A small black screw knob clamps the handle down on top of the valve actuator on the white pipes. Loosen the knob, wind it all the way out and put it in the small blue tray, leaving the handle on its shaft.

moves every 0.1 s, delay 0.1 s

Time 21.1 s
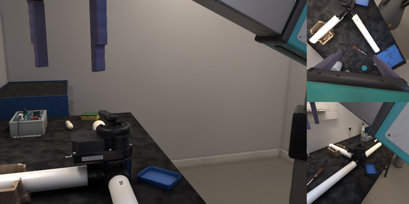C513 R459514382500600500587500451128e481454387

hold
R500501502499502504500
R500503505497506510493
R502504509496510512500
R502505512496514509487
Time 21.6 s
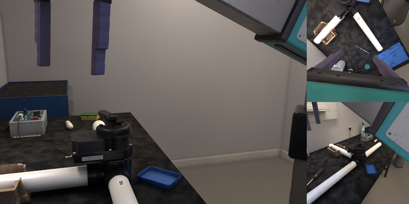C513 R459515384488599497583508444128e490455391

R501507515496516506500
R500508516497516505482
R501508517497516504500
R502508517497516501479
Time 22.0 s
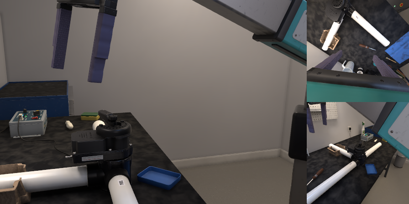C513 R460518390480598496568511428114e495459396

R502508517497516499500
R502508517498516498495
R502509517498516498500
R502509518498516499494
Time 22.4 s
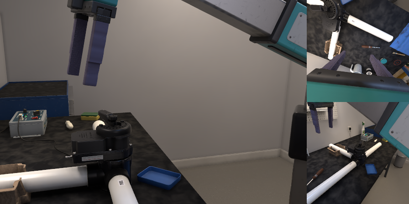C513 R461521397480598497549507413099e497462402

R502508518497516499500
R502507517497516499495
R502508517498516498500
R502508517498516498494
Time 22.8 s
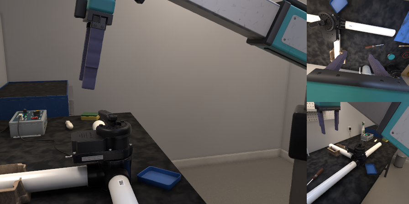C513 R462525405481598497526502403088e498465409

R502508517498516499500
R502508517498516499494
R502508517498516498500
R501508517498516498495
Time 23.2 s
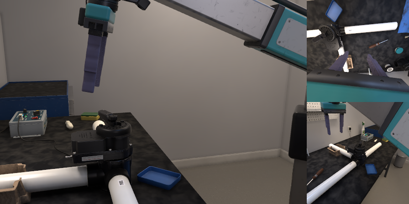C513 R462528412483598498502499400076e498468415

R502508517498516499500
R502508518498516499494
R502508517498516499500
R502508517498516499494
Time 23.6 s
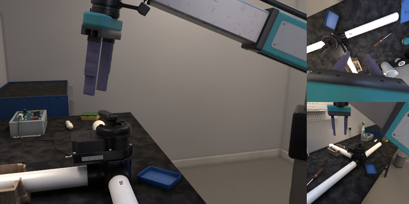C513 R463532420485599499477495403065e497471421

R502507517498516499500
R502507517499516499495
R502508517499516498500
R502509517498516498494
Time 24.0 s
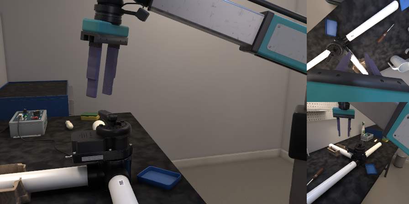C513 R464536428486599500451494413054e497475428

R501508518498516498500
R502507517499516496497
R502507517499516494500
R501508517499516494500
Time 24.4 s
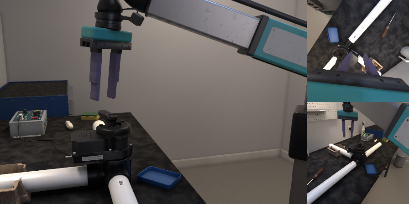C513 R465539435491600500434494425045e496477433

R502509517499516495500
R502509517499516496500
R502508517499516497500
R502508517500516498500
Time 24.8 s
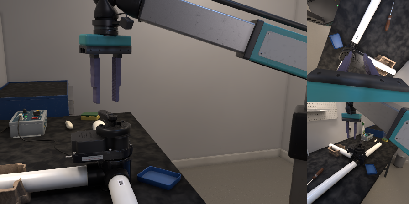C513 R466543443499600500416499447045e491480442

R502508517500516499500
R502509516500516500500
R502509516500516500500
R502509517500516500500
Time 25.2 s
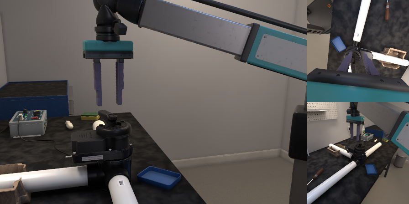C513 R467546450499600500406499466045e491483446

R501509517500516500500
R501510516501516500500
R501509515501516500500
R502508512500516500500
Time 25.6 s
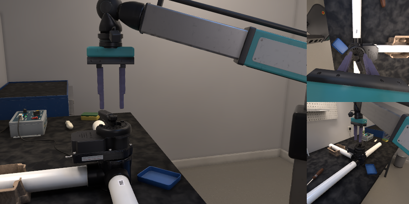C513 R468551458500600500400500493045e492487454

R501506509500514500500
R500504505500511500500
R500502503500507500500
hold
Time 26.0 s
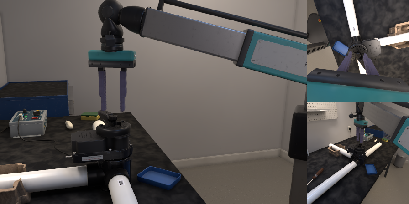C513 R468553461500600500400500509045e492489456

R500500500500501500500
R500500500
hold
hold
hold
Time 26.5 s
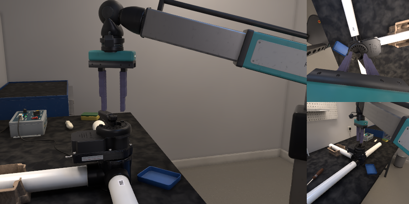C513 R468553461500600500401500511045e492489457

R499504501500500500495
R498508502500500500492
R498510502
R499510501500500501491
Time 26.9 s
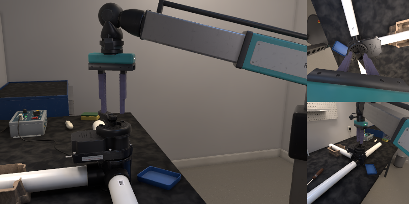C513 R468555461500600500401500511043e492491457

R499509501
R499507500
R500504500
R500502500
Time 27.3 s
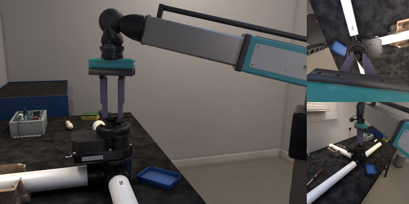C513 R467559462499600500401499511036e492494457

R500501500500500500464
hold
hold
hold
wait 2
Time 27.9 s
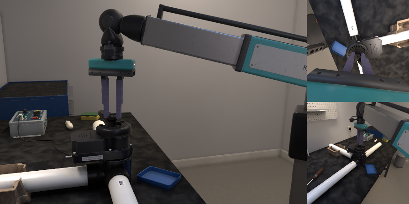C513 R467559462499600500401499511026e492494457

R500500500500498499500
R501500500500493499500
R501500500501479500500
R502500500501464500500
R503500501500457500500
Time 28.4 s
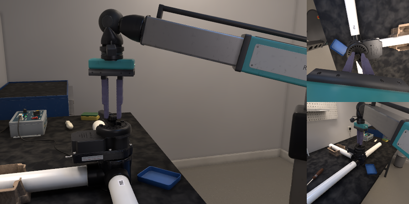C513 R467559462499600500401499489026e492494457

R503500501500457500500
R502500501501457499500
R502500502501457500500
R502500502501457500504
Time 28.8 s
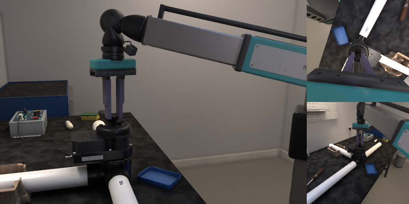C513 R468559462499600500422499437026e493494458

R502500502501457499500
R501500502501462499500
R501500502501476500500
R501500502501490500510
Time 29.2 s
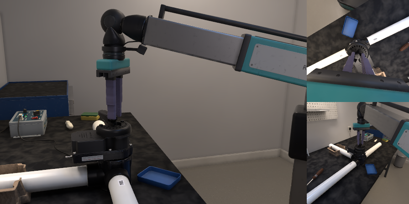C513 R469559462499600499473499404026e493494458

R501500501501499500507
R499500499501508500500
R499500498500524500500
R499500498500538500500
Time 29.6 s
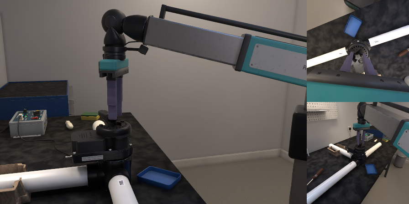C513 R469559463499600500473500404035e493494458

R499500499499543500500
R498500498499543500500
R498500498500543500500
R498500498500543500500
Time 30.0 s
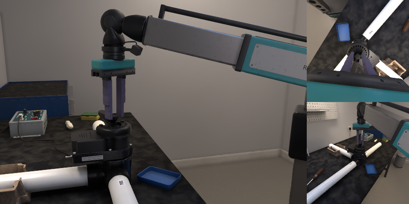C513 R468559462499600500426499433033e493494458

R498500499499543500500
R498500500499544500500
R499500500500536500487
R499500500500521500500
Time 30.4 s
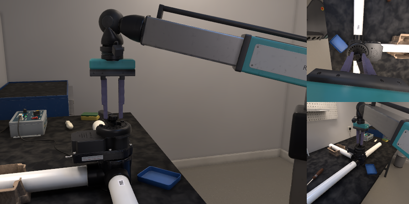C513 R467559462499600500400499492033e492494457

hold
R500500500500499500500
R500500500500489500500
R501500500500472500500
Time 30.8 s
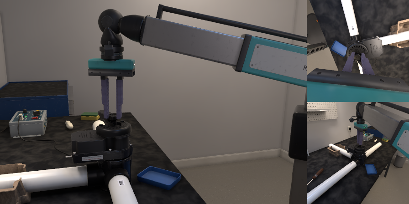C513 R467559462499600500400499507027e492494457

R502500501500461500500
R502500501501457500500
R502500501501457500500
R502500502501457500500
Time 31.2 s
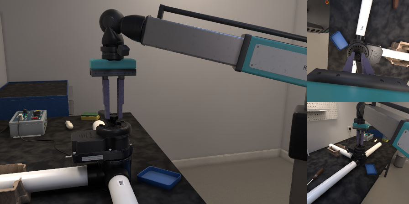C513 R468559462499600500412499452027e493494457

R501500502500456500500
R501500502501456500500
R501500502501457500500
R500500502501467500500
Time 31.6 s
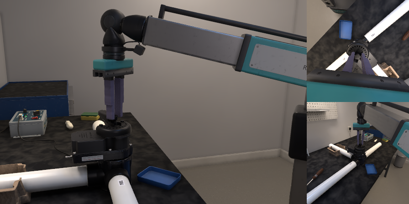C513 R469559462499600500452499412027e493494458

R500500501501482500510
R500500501501495500506
R500500501500502500500
R500500500500515500500
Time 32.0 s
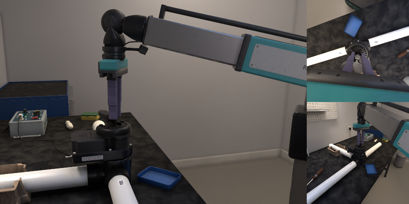C513 R469559463499600500482500402027e493494458

R499500499500531500500
R499500497500541500500
R499500497500543500500
R499500498500543500500
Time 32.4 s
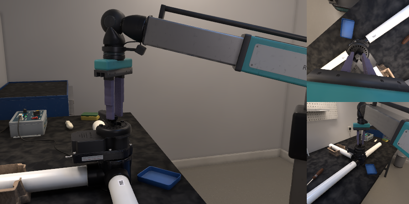C513 R469559462499600500446499416033e493494458

R498500499500543500500
R498500499499543500500
R498500499499544500500
R498500500499543500487
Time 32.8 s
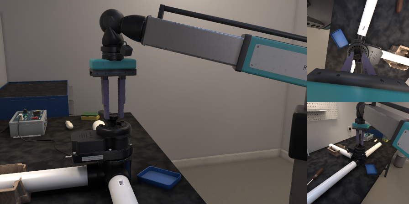C513 R468559462499600500406499466033e493494457

R498500500500530500500
R499499500500515500500
R500499500500503500500
R499499500500496500500
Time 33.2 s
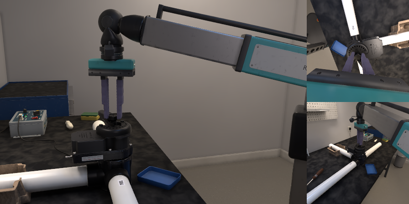C513 R467559462499600500401499511027e492494457

R500499500500482500500
R501499500500466501500
R501499500500458500504
R501499501501456500500
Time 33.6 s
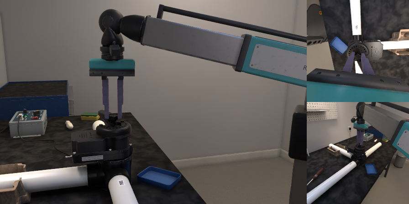C513 R468559462499600500401499484027e492494457

R501499501500456501500
R501499501500457500500
R501499501501457500500
R501499501501457500500
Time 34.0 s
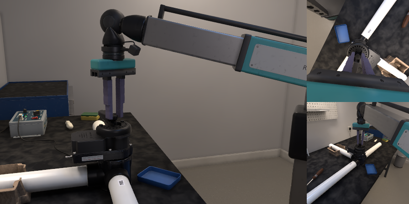C513 R468559462499600500437499422027e493494458

R501499501501459500500
R500499501500472500500
R500499501500487500500
R500499500501496500500
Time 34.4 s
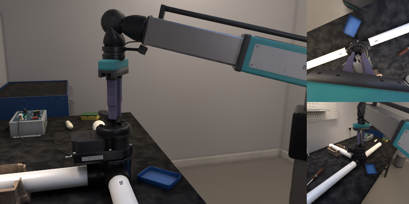C513 R469559463499600500480499402027e493494458

hold
hold
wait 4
R500498500500502500510
R500498499500507500506
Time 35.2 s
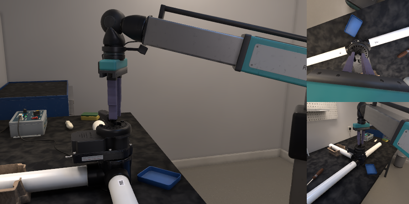C513 R469559463499600500482500402027e493494458

R500498499500521500500
R499498498500536500500
R499498498500542500500
R499499498500543500500
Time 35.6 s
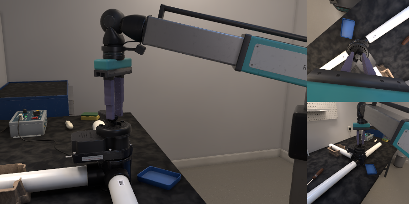C513 R468558462499600500441500420033e493494458

R499501499500544500500
R498501499499544500500
R498500499499543500500
R498500499500543500500
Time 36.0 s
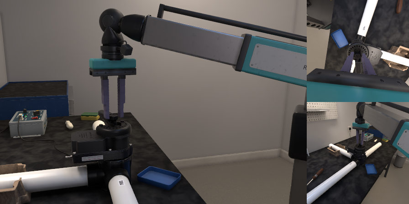C513 R468559462499600500406499465033e492494457

R498500499500539500487
R499500500500525500500
R500500501500510500500
R499500500500500501500
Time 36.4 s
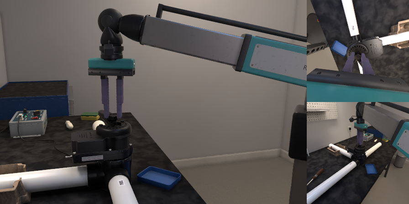C513 R467559462500600500401500511027e491494457

R500500500500491501500
R500500500500475500500
R501500501500462500504
R501500501500457501500
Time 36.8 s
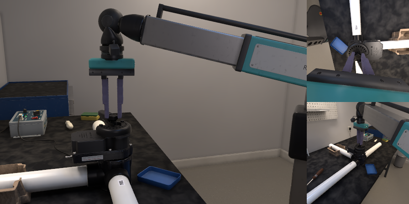C513 R468559462500600500402500478027e492494457

R501500501501456500500
R501500501501456500500
R501500502500457501500
R500500502500457500500
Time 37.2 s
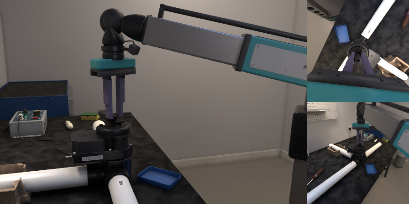C513 R469559462499600500436499423027e493494458

R500500502501457500500
R500500501501464501500
R500500501501478500500
R500500500500491500510
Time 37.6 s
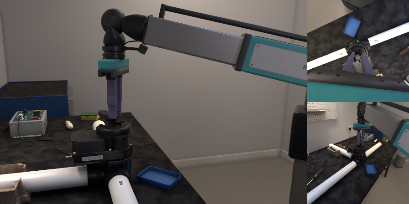C513 R469559463499600500481500402027e493494458

R500500500500501500506
R499500499500513500500
R499500499500528500500
R499500498500539500500
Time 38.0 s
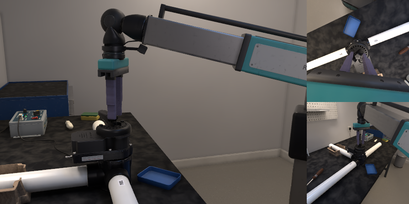C513 R469559463499600500463500407033e493494458

R499500498500543500500
R499500498500543500500
R499500498500543500500
R498500499499544500500
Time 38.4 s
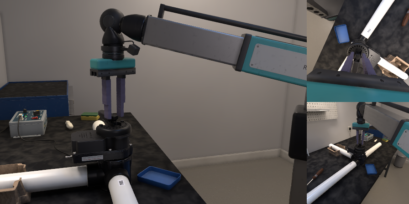C513 R468559462499600500419500441033e493494457

R498500500499544500500
R498500500500543500487
R499499499500533500500
R499499499500519500500
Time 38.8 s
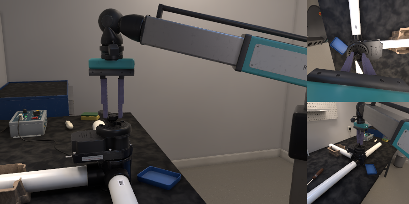C513 R467559462500600500400500506033e492494457

R499500500500506500500
R500500500500497500500
R501500500500484500500
R500500500500469501500
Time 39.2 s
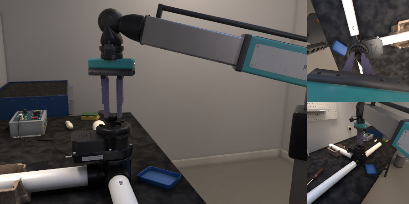C513 R468559462500600500400500506027e491494457

R501500501500459501500
R501500501500456500500
R501500501500456500500
R501500501500457501500
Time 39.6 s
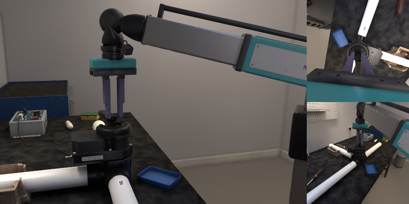C513 R468559462500600500414500449026e492494457

R500500501501457500500
R500500501501457500500
R500500501500458500500
R500500501500469500500
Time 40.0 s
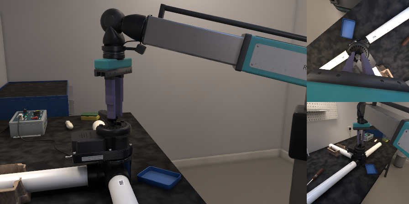C513 R469559463499600500462500407026e493494458

R500500500500483500510
R500500500500496501507
R500500499500505500500
R500500499500519500500
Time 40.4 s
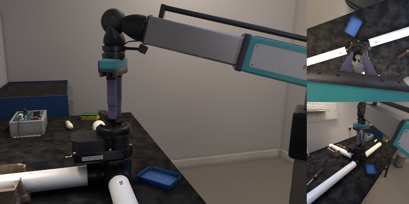C513 R469558463499600500480500402036e493494458

R499500499500534500500
R499500498500542500500
R499500498500543500500
R499500498500543500500
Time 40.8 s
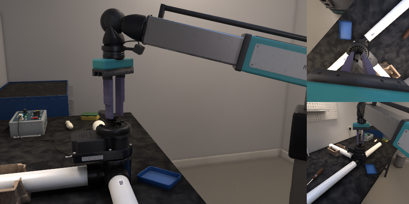C513 R468559462499600500436500423033e493494458

R498500499499543500500
R498500499499543500500
R498500499500544500500
R498499499500541500487
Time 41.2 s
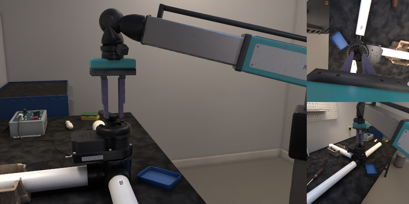C513 R468559462499600500403499477033e492494457

R499499500500528500500
R499500500500514500500
R500500500500505500500
R500500500
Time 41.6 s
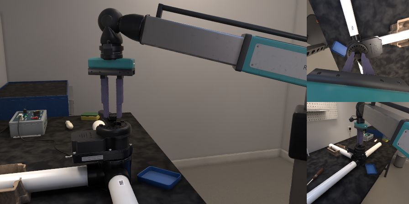C513 R467558462500600500401500513027e492494457

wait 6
R500501500
hold
hold
R500501500500497500500
R500501500500491500500
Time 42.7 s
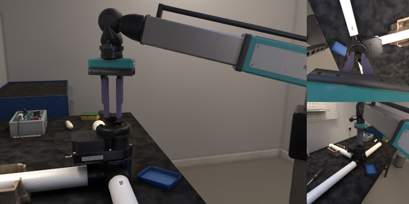C513 R467558462499600500401499511027e492494457

R501501500500478500500
R501501500500464500500
R502501501500458500500
R502501501500456500500
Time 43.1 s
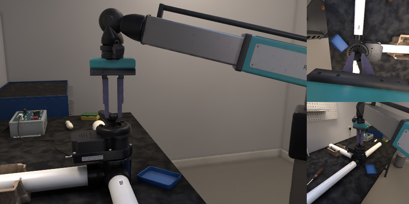C513 R468558462499600500404499473027e492494457

R502501502500456500500
R501501502501456500500
R501501502501456500500
R501501502500456500500
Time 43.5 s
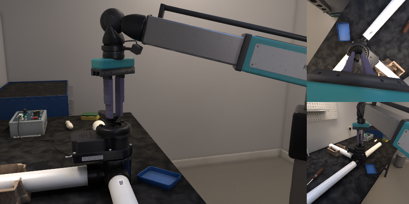C513 R468558462499600500447499415027e493494458

R501501502500461500500
R500501502501475500500
R500501501501489500510
R500501501501499500506
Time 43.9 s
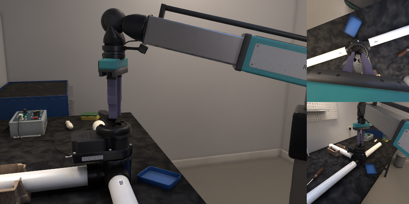C513 R469558463499600500482500402027e493494458

R500501500500510500500
R500501499500526500500
R499501499500538499500
R499500498500543500500
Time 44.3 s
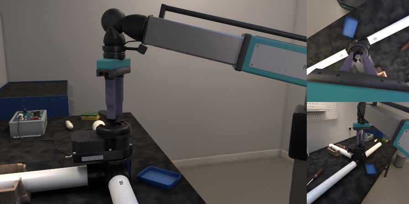C513 R469559463499600500452500412033e493494458

R499500498500544500500
R499500498500543500500
R498500499499543500500
R497500499499543500500
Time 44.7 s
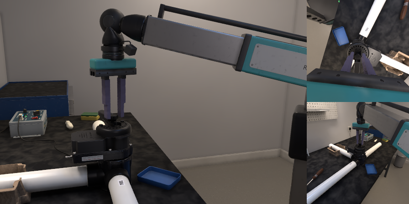C513 R468559462499600500408499460033e492494457

R498500500500543500500
R498500500500537500487
R499500499500523500500
R500499500500509500500
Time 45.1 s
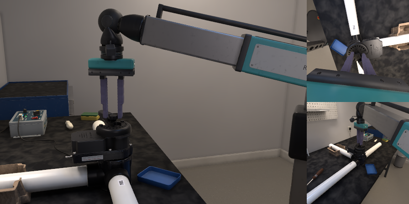C513 R467559462500600500401500511027e491494457

R500499500500499500500
R501499500500487500500
R501499500500471500500
R502499500500460500504
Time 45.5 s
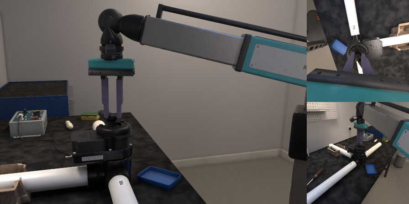C513 R467559462499600500400499498027e492494457

R502499501500457500500
R502499501500457500500
R502499501501457500500
R502499502501456500500
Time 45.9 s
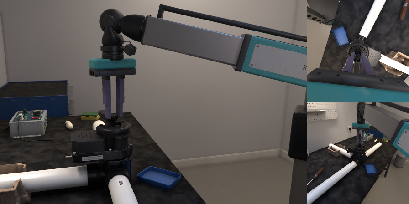C513 R468559462499600500426500432027e493494458

R502499502500456500500
R501499502501457500500
R501499502501466500500
R501499502500480500510
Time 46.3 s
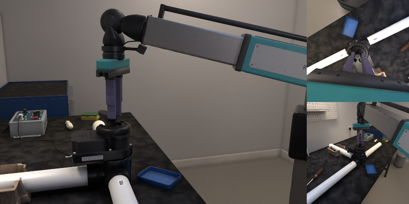C513 R469559463499600500478500402027e493494458

R500499501501494500506
R500499501501503500500
R500499500500517500500
R500500499500532500500
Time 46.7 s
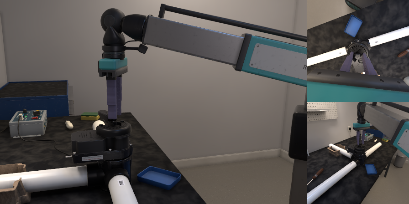C513 R469558463499600500479500402037e493494458

R499501497500541500500
R499500497500543500500
R498500499499543500500
R498500499499544500500
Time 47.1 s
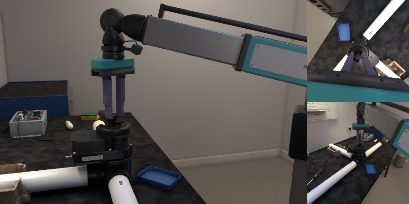C513 R468558462499600500427500431033e493494457

R498500499500544500500
R498500499500543500500
R498500499500542500487
R499500500500532500500
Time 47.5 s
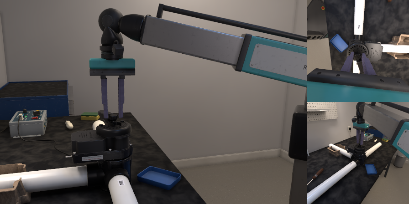C513 R467559462500600500401500490033e492494457

R499500500500518501500
R500500500500504501500
R501500500500494500500
R501500500500480500500
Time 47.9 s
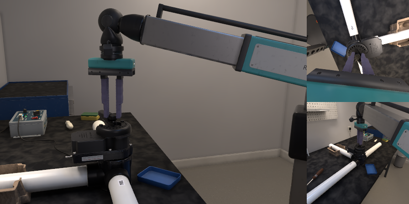C513 R467559462499600500400499509026e492494457

R502500500500466500500
R502500500500458500500
R502500501500456500500
R502500501501457500500
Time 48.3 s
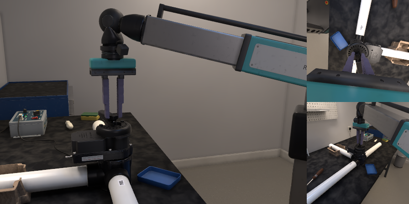C513 R468559462499600500408499461026e492494457

R502500502501457500500
R502500502500457500500
R502500502501457500500
R502500503501459500500
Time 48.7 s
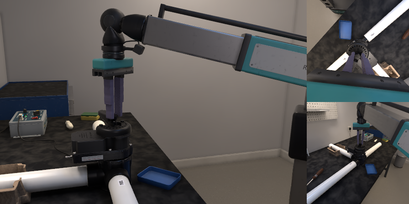C513 R468558462499600500451499413026e493494458

R501500503500471500500
R501500502501484499500
hold
R501500502500498500500
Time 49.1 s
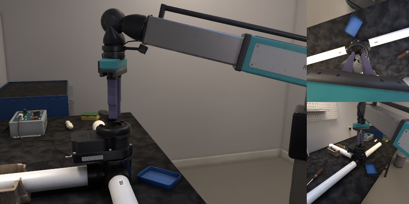C513 R469558463499600500486500401026e493494458

hold
hold
R500500500500500500500
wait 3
R501500501500504500510
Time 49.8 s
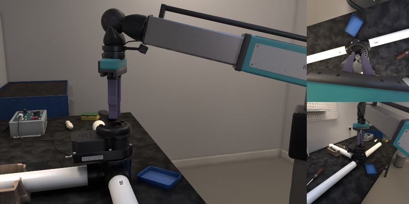C513 R469558463499600500487499401026e493494458

R500500501501511499507
R500500500500524499500
R500500499500537500500
R499500498500543500500
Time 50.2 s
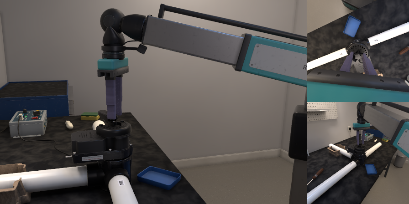C513 R469559463499600500462500408033e493494458

R498500497500543500500
R498500498499543500500
R499500499499543501500
R498500500500543500500
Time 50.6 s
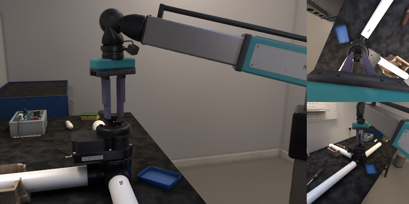C513 R468559462500600500418500443033e492494457

R498499499500544500500
R498500499500540500487
R499500500500526500500
R499500500500512500500
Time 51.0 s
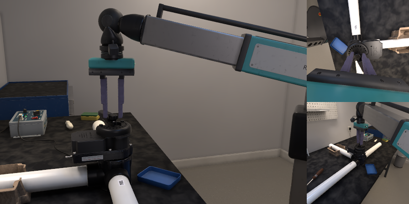C513 R467558462499600500400499503033e492494457

R500500500500500500500
R500500500500489501500
R501500500500474500500
R502500500500462500500
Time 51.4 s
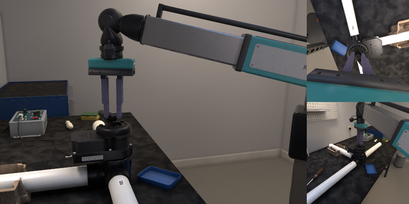C513 R467559462499600500400499501027e492494457

R502500501500457500500
R502500501500456500500
R502500501501457500500
R501500502501457500500
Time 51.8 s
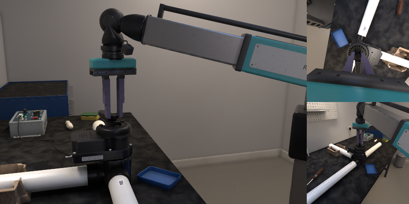C513 R468558462499600500415499448027e493494458

R501500502500457500500
R501500502501457500500
R501500502501463500500
R501500502501476500500
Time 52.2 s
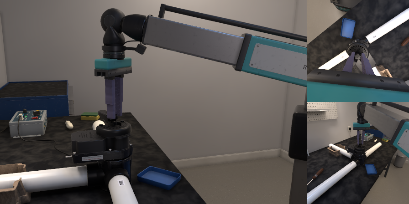C513 R469558463499600500470500404027e493494458

R500500501501490500510
R500500501500501499506
R500500500500514499500
R500500499500530500500
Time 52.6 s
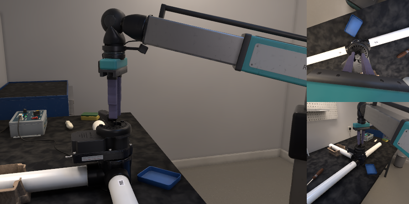C513 R469558463499600499483499401028e493494459

R499500498500540500500
R499499498500543500500
R498500498500543500500
R498500498500544500500
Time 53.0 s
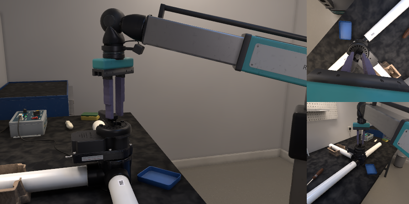C513 R468558462499600500435499424033e493494458

R498500498500544500500
R498500499500543500500
R498500500499543500487
R499500500499535500500
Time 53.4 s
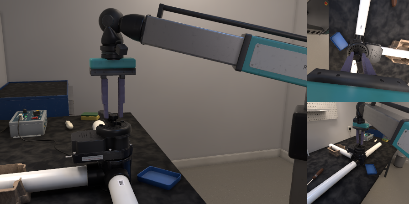C513 R468558462499600501402500479033e492494457

R499500500500521500500
hold
R499500500500496501500
R500500500500482501500
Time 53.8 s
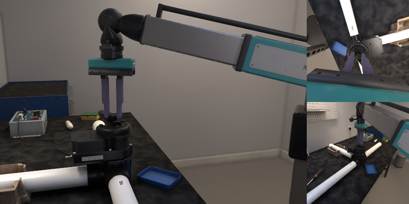C513 R467558462500600500401500513027e492494457

R500500500500467500500
R501500500500459500504
R501500500500457501500
R501500500501456500500
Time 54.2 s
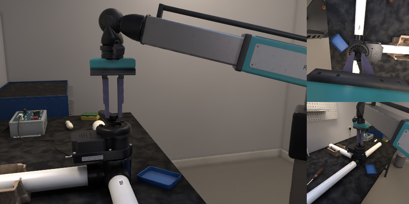C513 R468558462500600500404500472027e492494458

R501500500501456500500
R501500501500456500500
R501500501500457500500
R501500501500458500500
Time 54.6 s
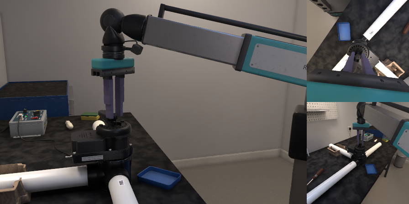C513 R468558462499600500441500419027e493494458

R501500501500467500500
R501500501500481500510
R501500500500495500506
R501500500500506500500
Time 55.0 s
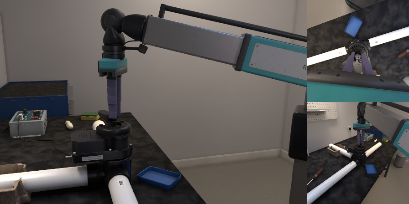C513 R469558463499600500485500401027e493494458

R501500499500521500500
R499500498500536500500
R498500497500542500500
R499500498500543500500
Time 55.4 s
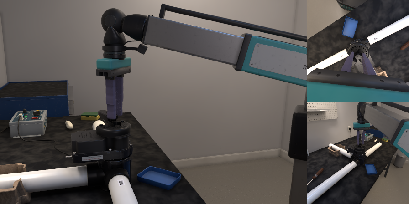C513 R469558463499600500457500410033e493494458

R499500499499544500500
R498500499499544500500
R498500499499543500500
R498499499500543500500
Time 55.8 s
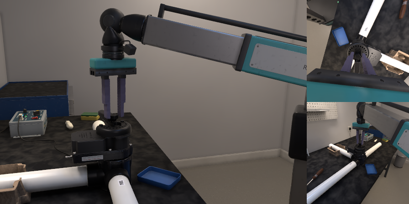C513 R468558462499600500411499455033e493494457

R498499500500541500487
R498500500500530500500
R499500500500517500500
R500500500500507500500
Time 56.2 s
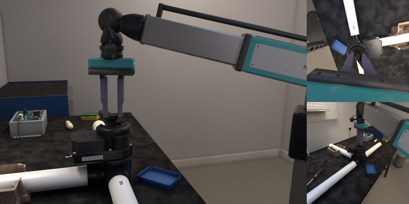C513 R467558462500600500401500512027e491494457

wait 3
R499500500500500501504
hold
hold
R499500500500496501500
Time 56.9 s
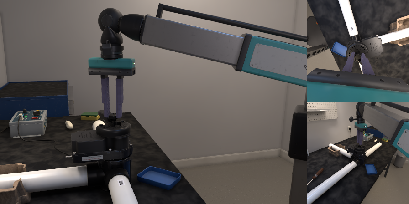C513 R467558462500600500401500516027e492494457

R499500500500489500500
R500500500500475500500
R501500500500463501500
R501500500500457501500
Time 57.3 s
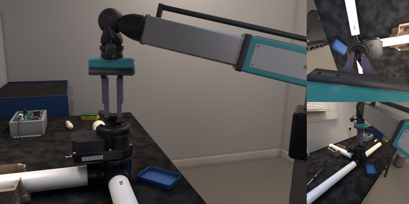C513 R468558462500600500400500497027e492494457

R501500500500456500500
R501500501500457500500
R501500501500457500500
R501500501501456501500
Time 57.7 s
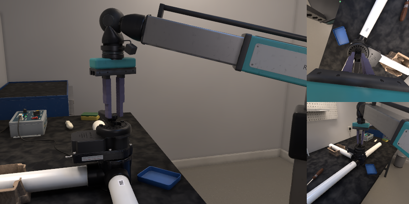C513 R468558462500600500422500437027e492494458

R501500501501456500500
R501500501500461500500
R501500501500473500500
R501500500501486500510
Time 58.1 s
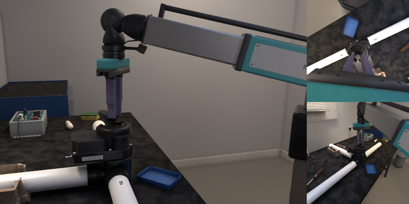C513 R469558463499600500474499403027e493494458

R501500500500500500506
R501500499500512500500
R500500499500527499500
R499500498500539499500
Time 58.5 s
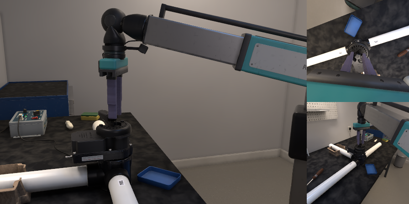C513 R469558463499600500478500402037e494494458

R498500498500543500500
R499500498500544501500
R499500499499544500500
R498500499499543500500
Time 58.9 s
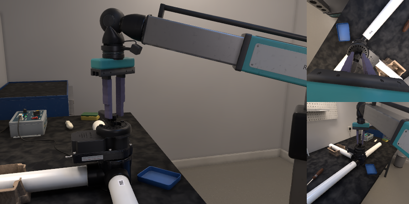C513 R468558462499600501420500439033e493494457

R497500499500543500500
R498499499500543500500
R499499500499537500487
R499500500499525500500
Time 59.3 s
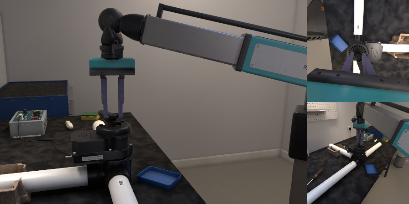C513 R467558462500600500400500492033e492494457

R499500500500511500500
R500500500500498500500
R501500500500485500500
R502500500501470501500
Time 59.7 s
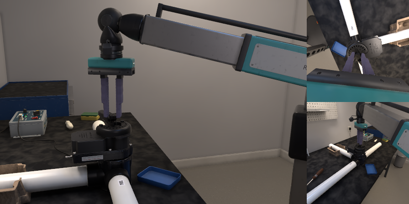C513 R467558462500600500400500509027e492494457

R502500500501460500500
R502500501500456500500
R502500501500456500504
R502500502501457500500
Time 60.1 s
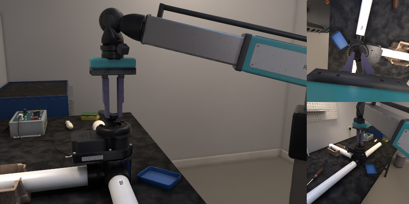C513 R468558462499600500409499459027e493494457

R502500502501457500500
R502500502501457500500
R501500503501457499500
R501500502501465499500
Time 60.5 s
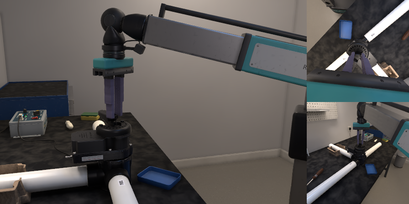C513 R469558462499600500459499409027e493494458

R501500502501477500510
R500500501501492500506
R500500500500505500500
R499500499500519500500
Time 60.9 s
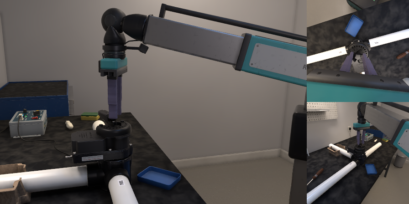C513 R469558463499600500486500401037e493494458

R499500498500533500500
R499500497500541500500
R499500498500543500500
R499500499499543500500
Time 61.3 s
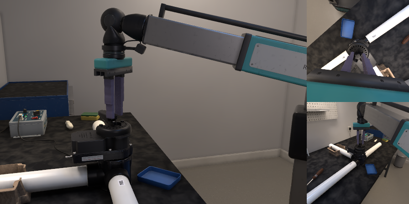C513 R468558462499600500439500421033e493494457

R498500499499543500500
R498500499500543500500
R498500499500544500500
R498500499499543500487
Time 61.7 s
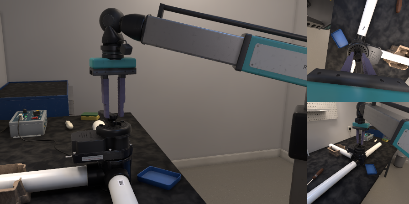C513 R468558462499600500406499466033e492494457

R498500500499533500500
R499500500500520500500
R500500500500505500500
R501499500500493500500
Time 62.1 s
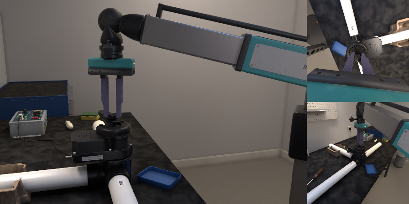C513 R467558462499600500401499514027e492494457

R501499500500478500500
R502499500501465500500
R502499500501458500500
R503499501500457500500
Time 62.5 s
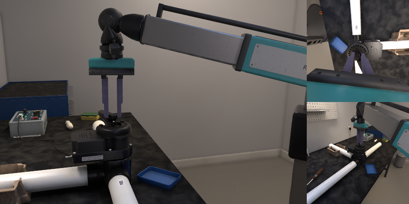C513 R467558462499600500401499484026e492494457

R503499501500457500500
R502499501501457500500
R502499502501456500500
R502499502501456500500
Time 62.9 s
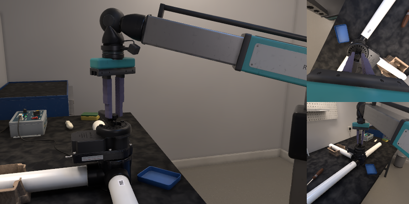C513 R468558462499600500437499422026e493494458

R502499503501459500500
R501498502501470500500
R501497502501482500500
R501498501501492499500
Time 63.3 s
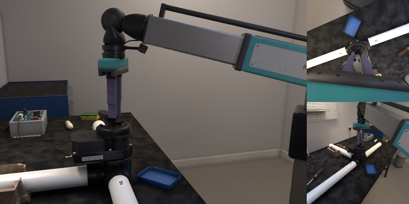C513 R469558463499600500485500401026e494493458

hold
R500499501500500500500
R500499501500500500500
hold
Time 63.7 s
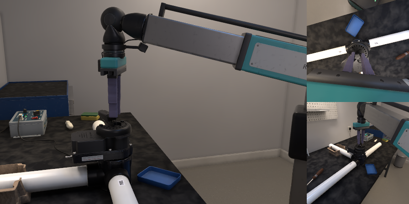C513 R469557463499600500489499401026e493493459

R501499500501500500490
R501496500501500501500
R502492501501501502500
R508486502501501503500
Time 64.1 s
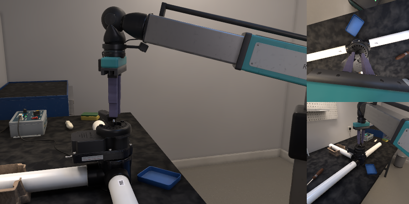C513 R469557463498600500490500401026e494492458

R515484502500500503500
R529490504500500503500
R541497507
R547501508501500501500
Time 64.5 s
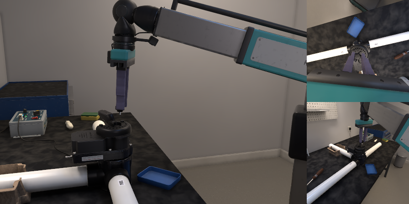C513 R478552465493600501489500401026e509489459

R548504508501500501500
R545515507500500499500
R539525507500500496500
R528536506499500495500
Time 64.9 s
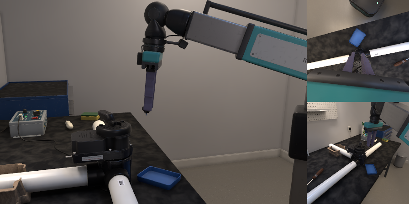C513 R496554467492600502489501401026e525492460

R518544503499500494500
R509548502499500495500
R504549501
R502549500
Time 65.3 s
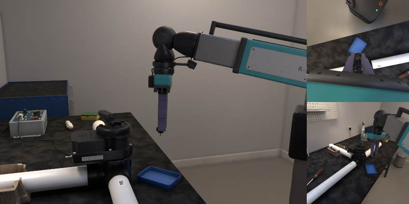C513 R505575469500600500489500401026e529512463

R501547500
R500540500
R499532500
R500523499
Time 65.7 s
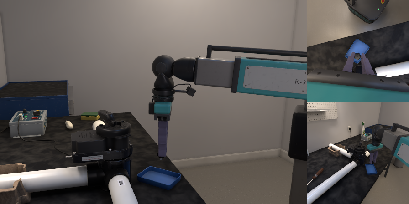C513 R506593469500600500489500401026e530524462

R500515499
R500506500
hold
R500500500
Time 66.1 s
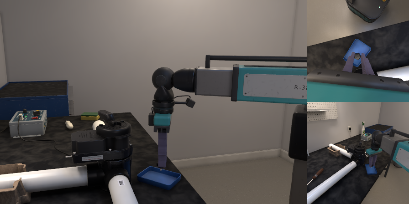C513 R506600469500600500489500401026e530530462

hold
R500501500
R500506500
R500513500
R500517500
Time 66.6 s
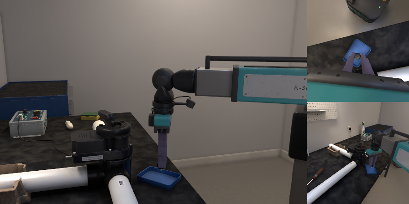C513 R506601469500600500489500401026e530531462

R500516500
R500512499
R500507499
R500503500
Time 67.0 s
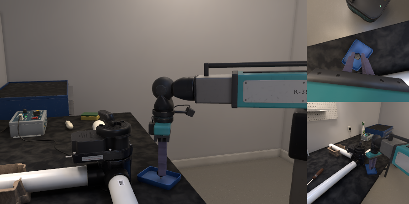C513 R506608469500600500489500401026e530536462

hold
hold
R500501500500500500518
hold
hold
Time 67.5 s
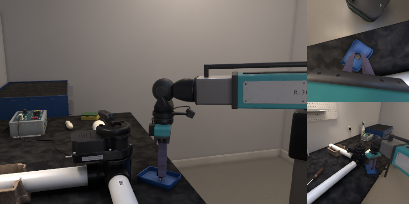C513 R506609469499600500489500401026e530537462

hold
hold
hold
R500494500
R500486500
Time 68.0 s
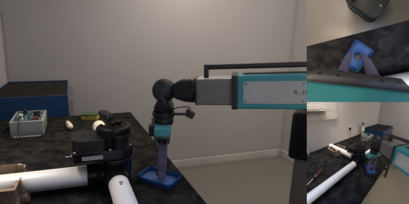C513 R506609469500600500489500401044e530537462

R500475500500500500512
R499464500
R500459500500500499522
R500461500
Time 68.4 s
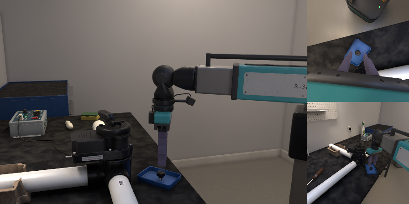C513 R506594469500600500489500401044e530525462

R500469500500500500526
R500479499
R500489499
R500496500
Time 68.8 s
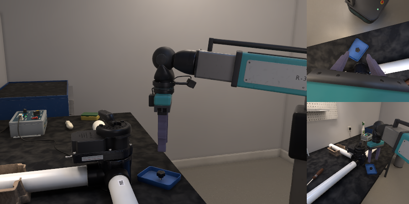C513 R506584469500600500489500401070e530517462

hold
hold
hold
hold
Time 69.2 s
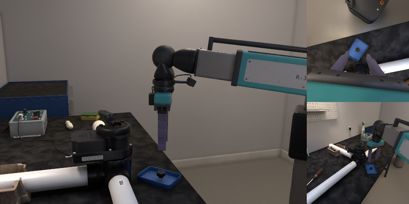C513 R506584469500600500489500401070e530516462

hold
hold
hold
hold
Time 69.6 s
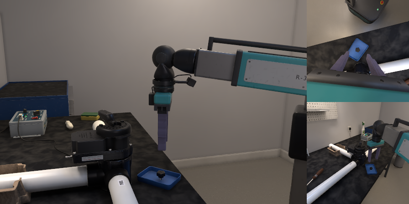C513 R506584469500600500489500401070e530516462

done
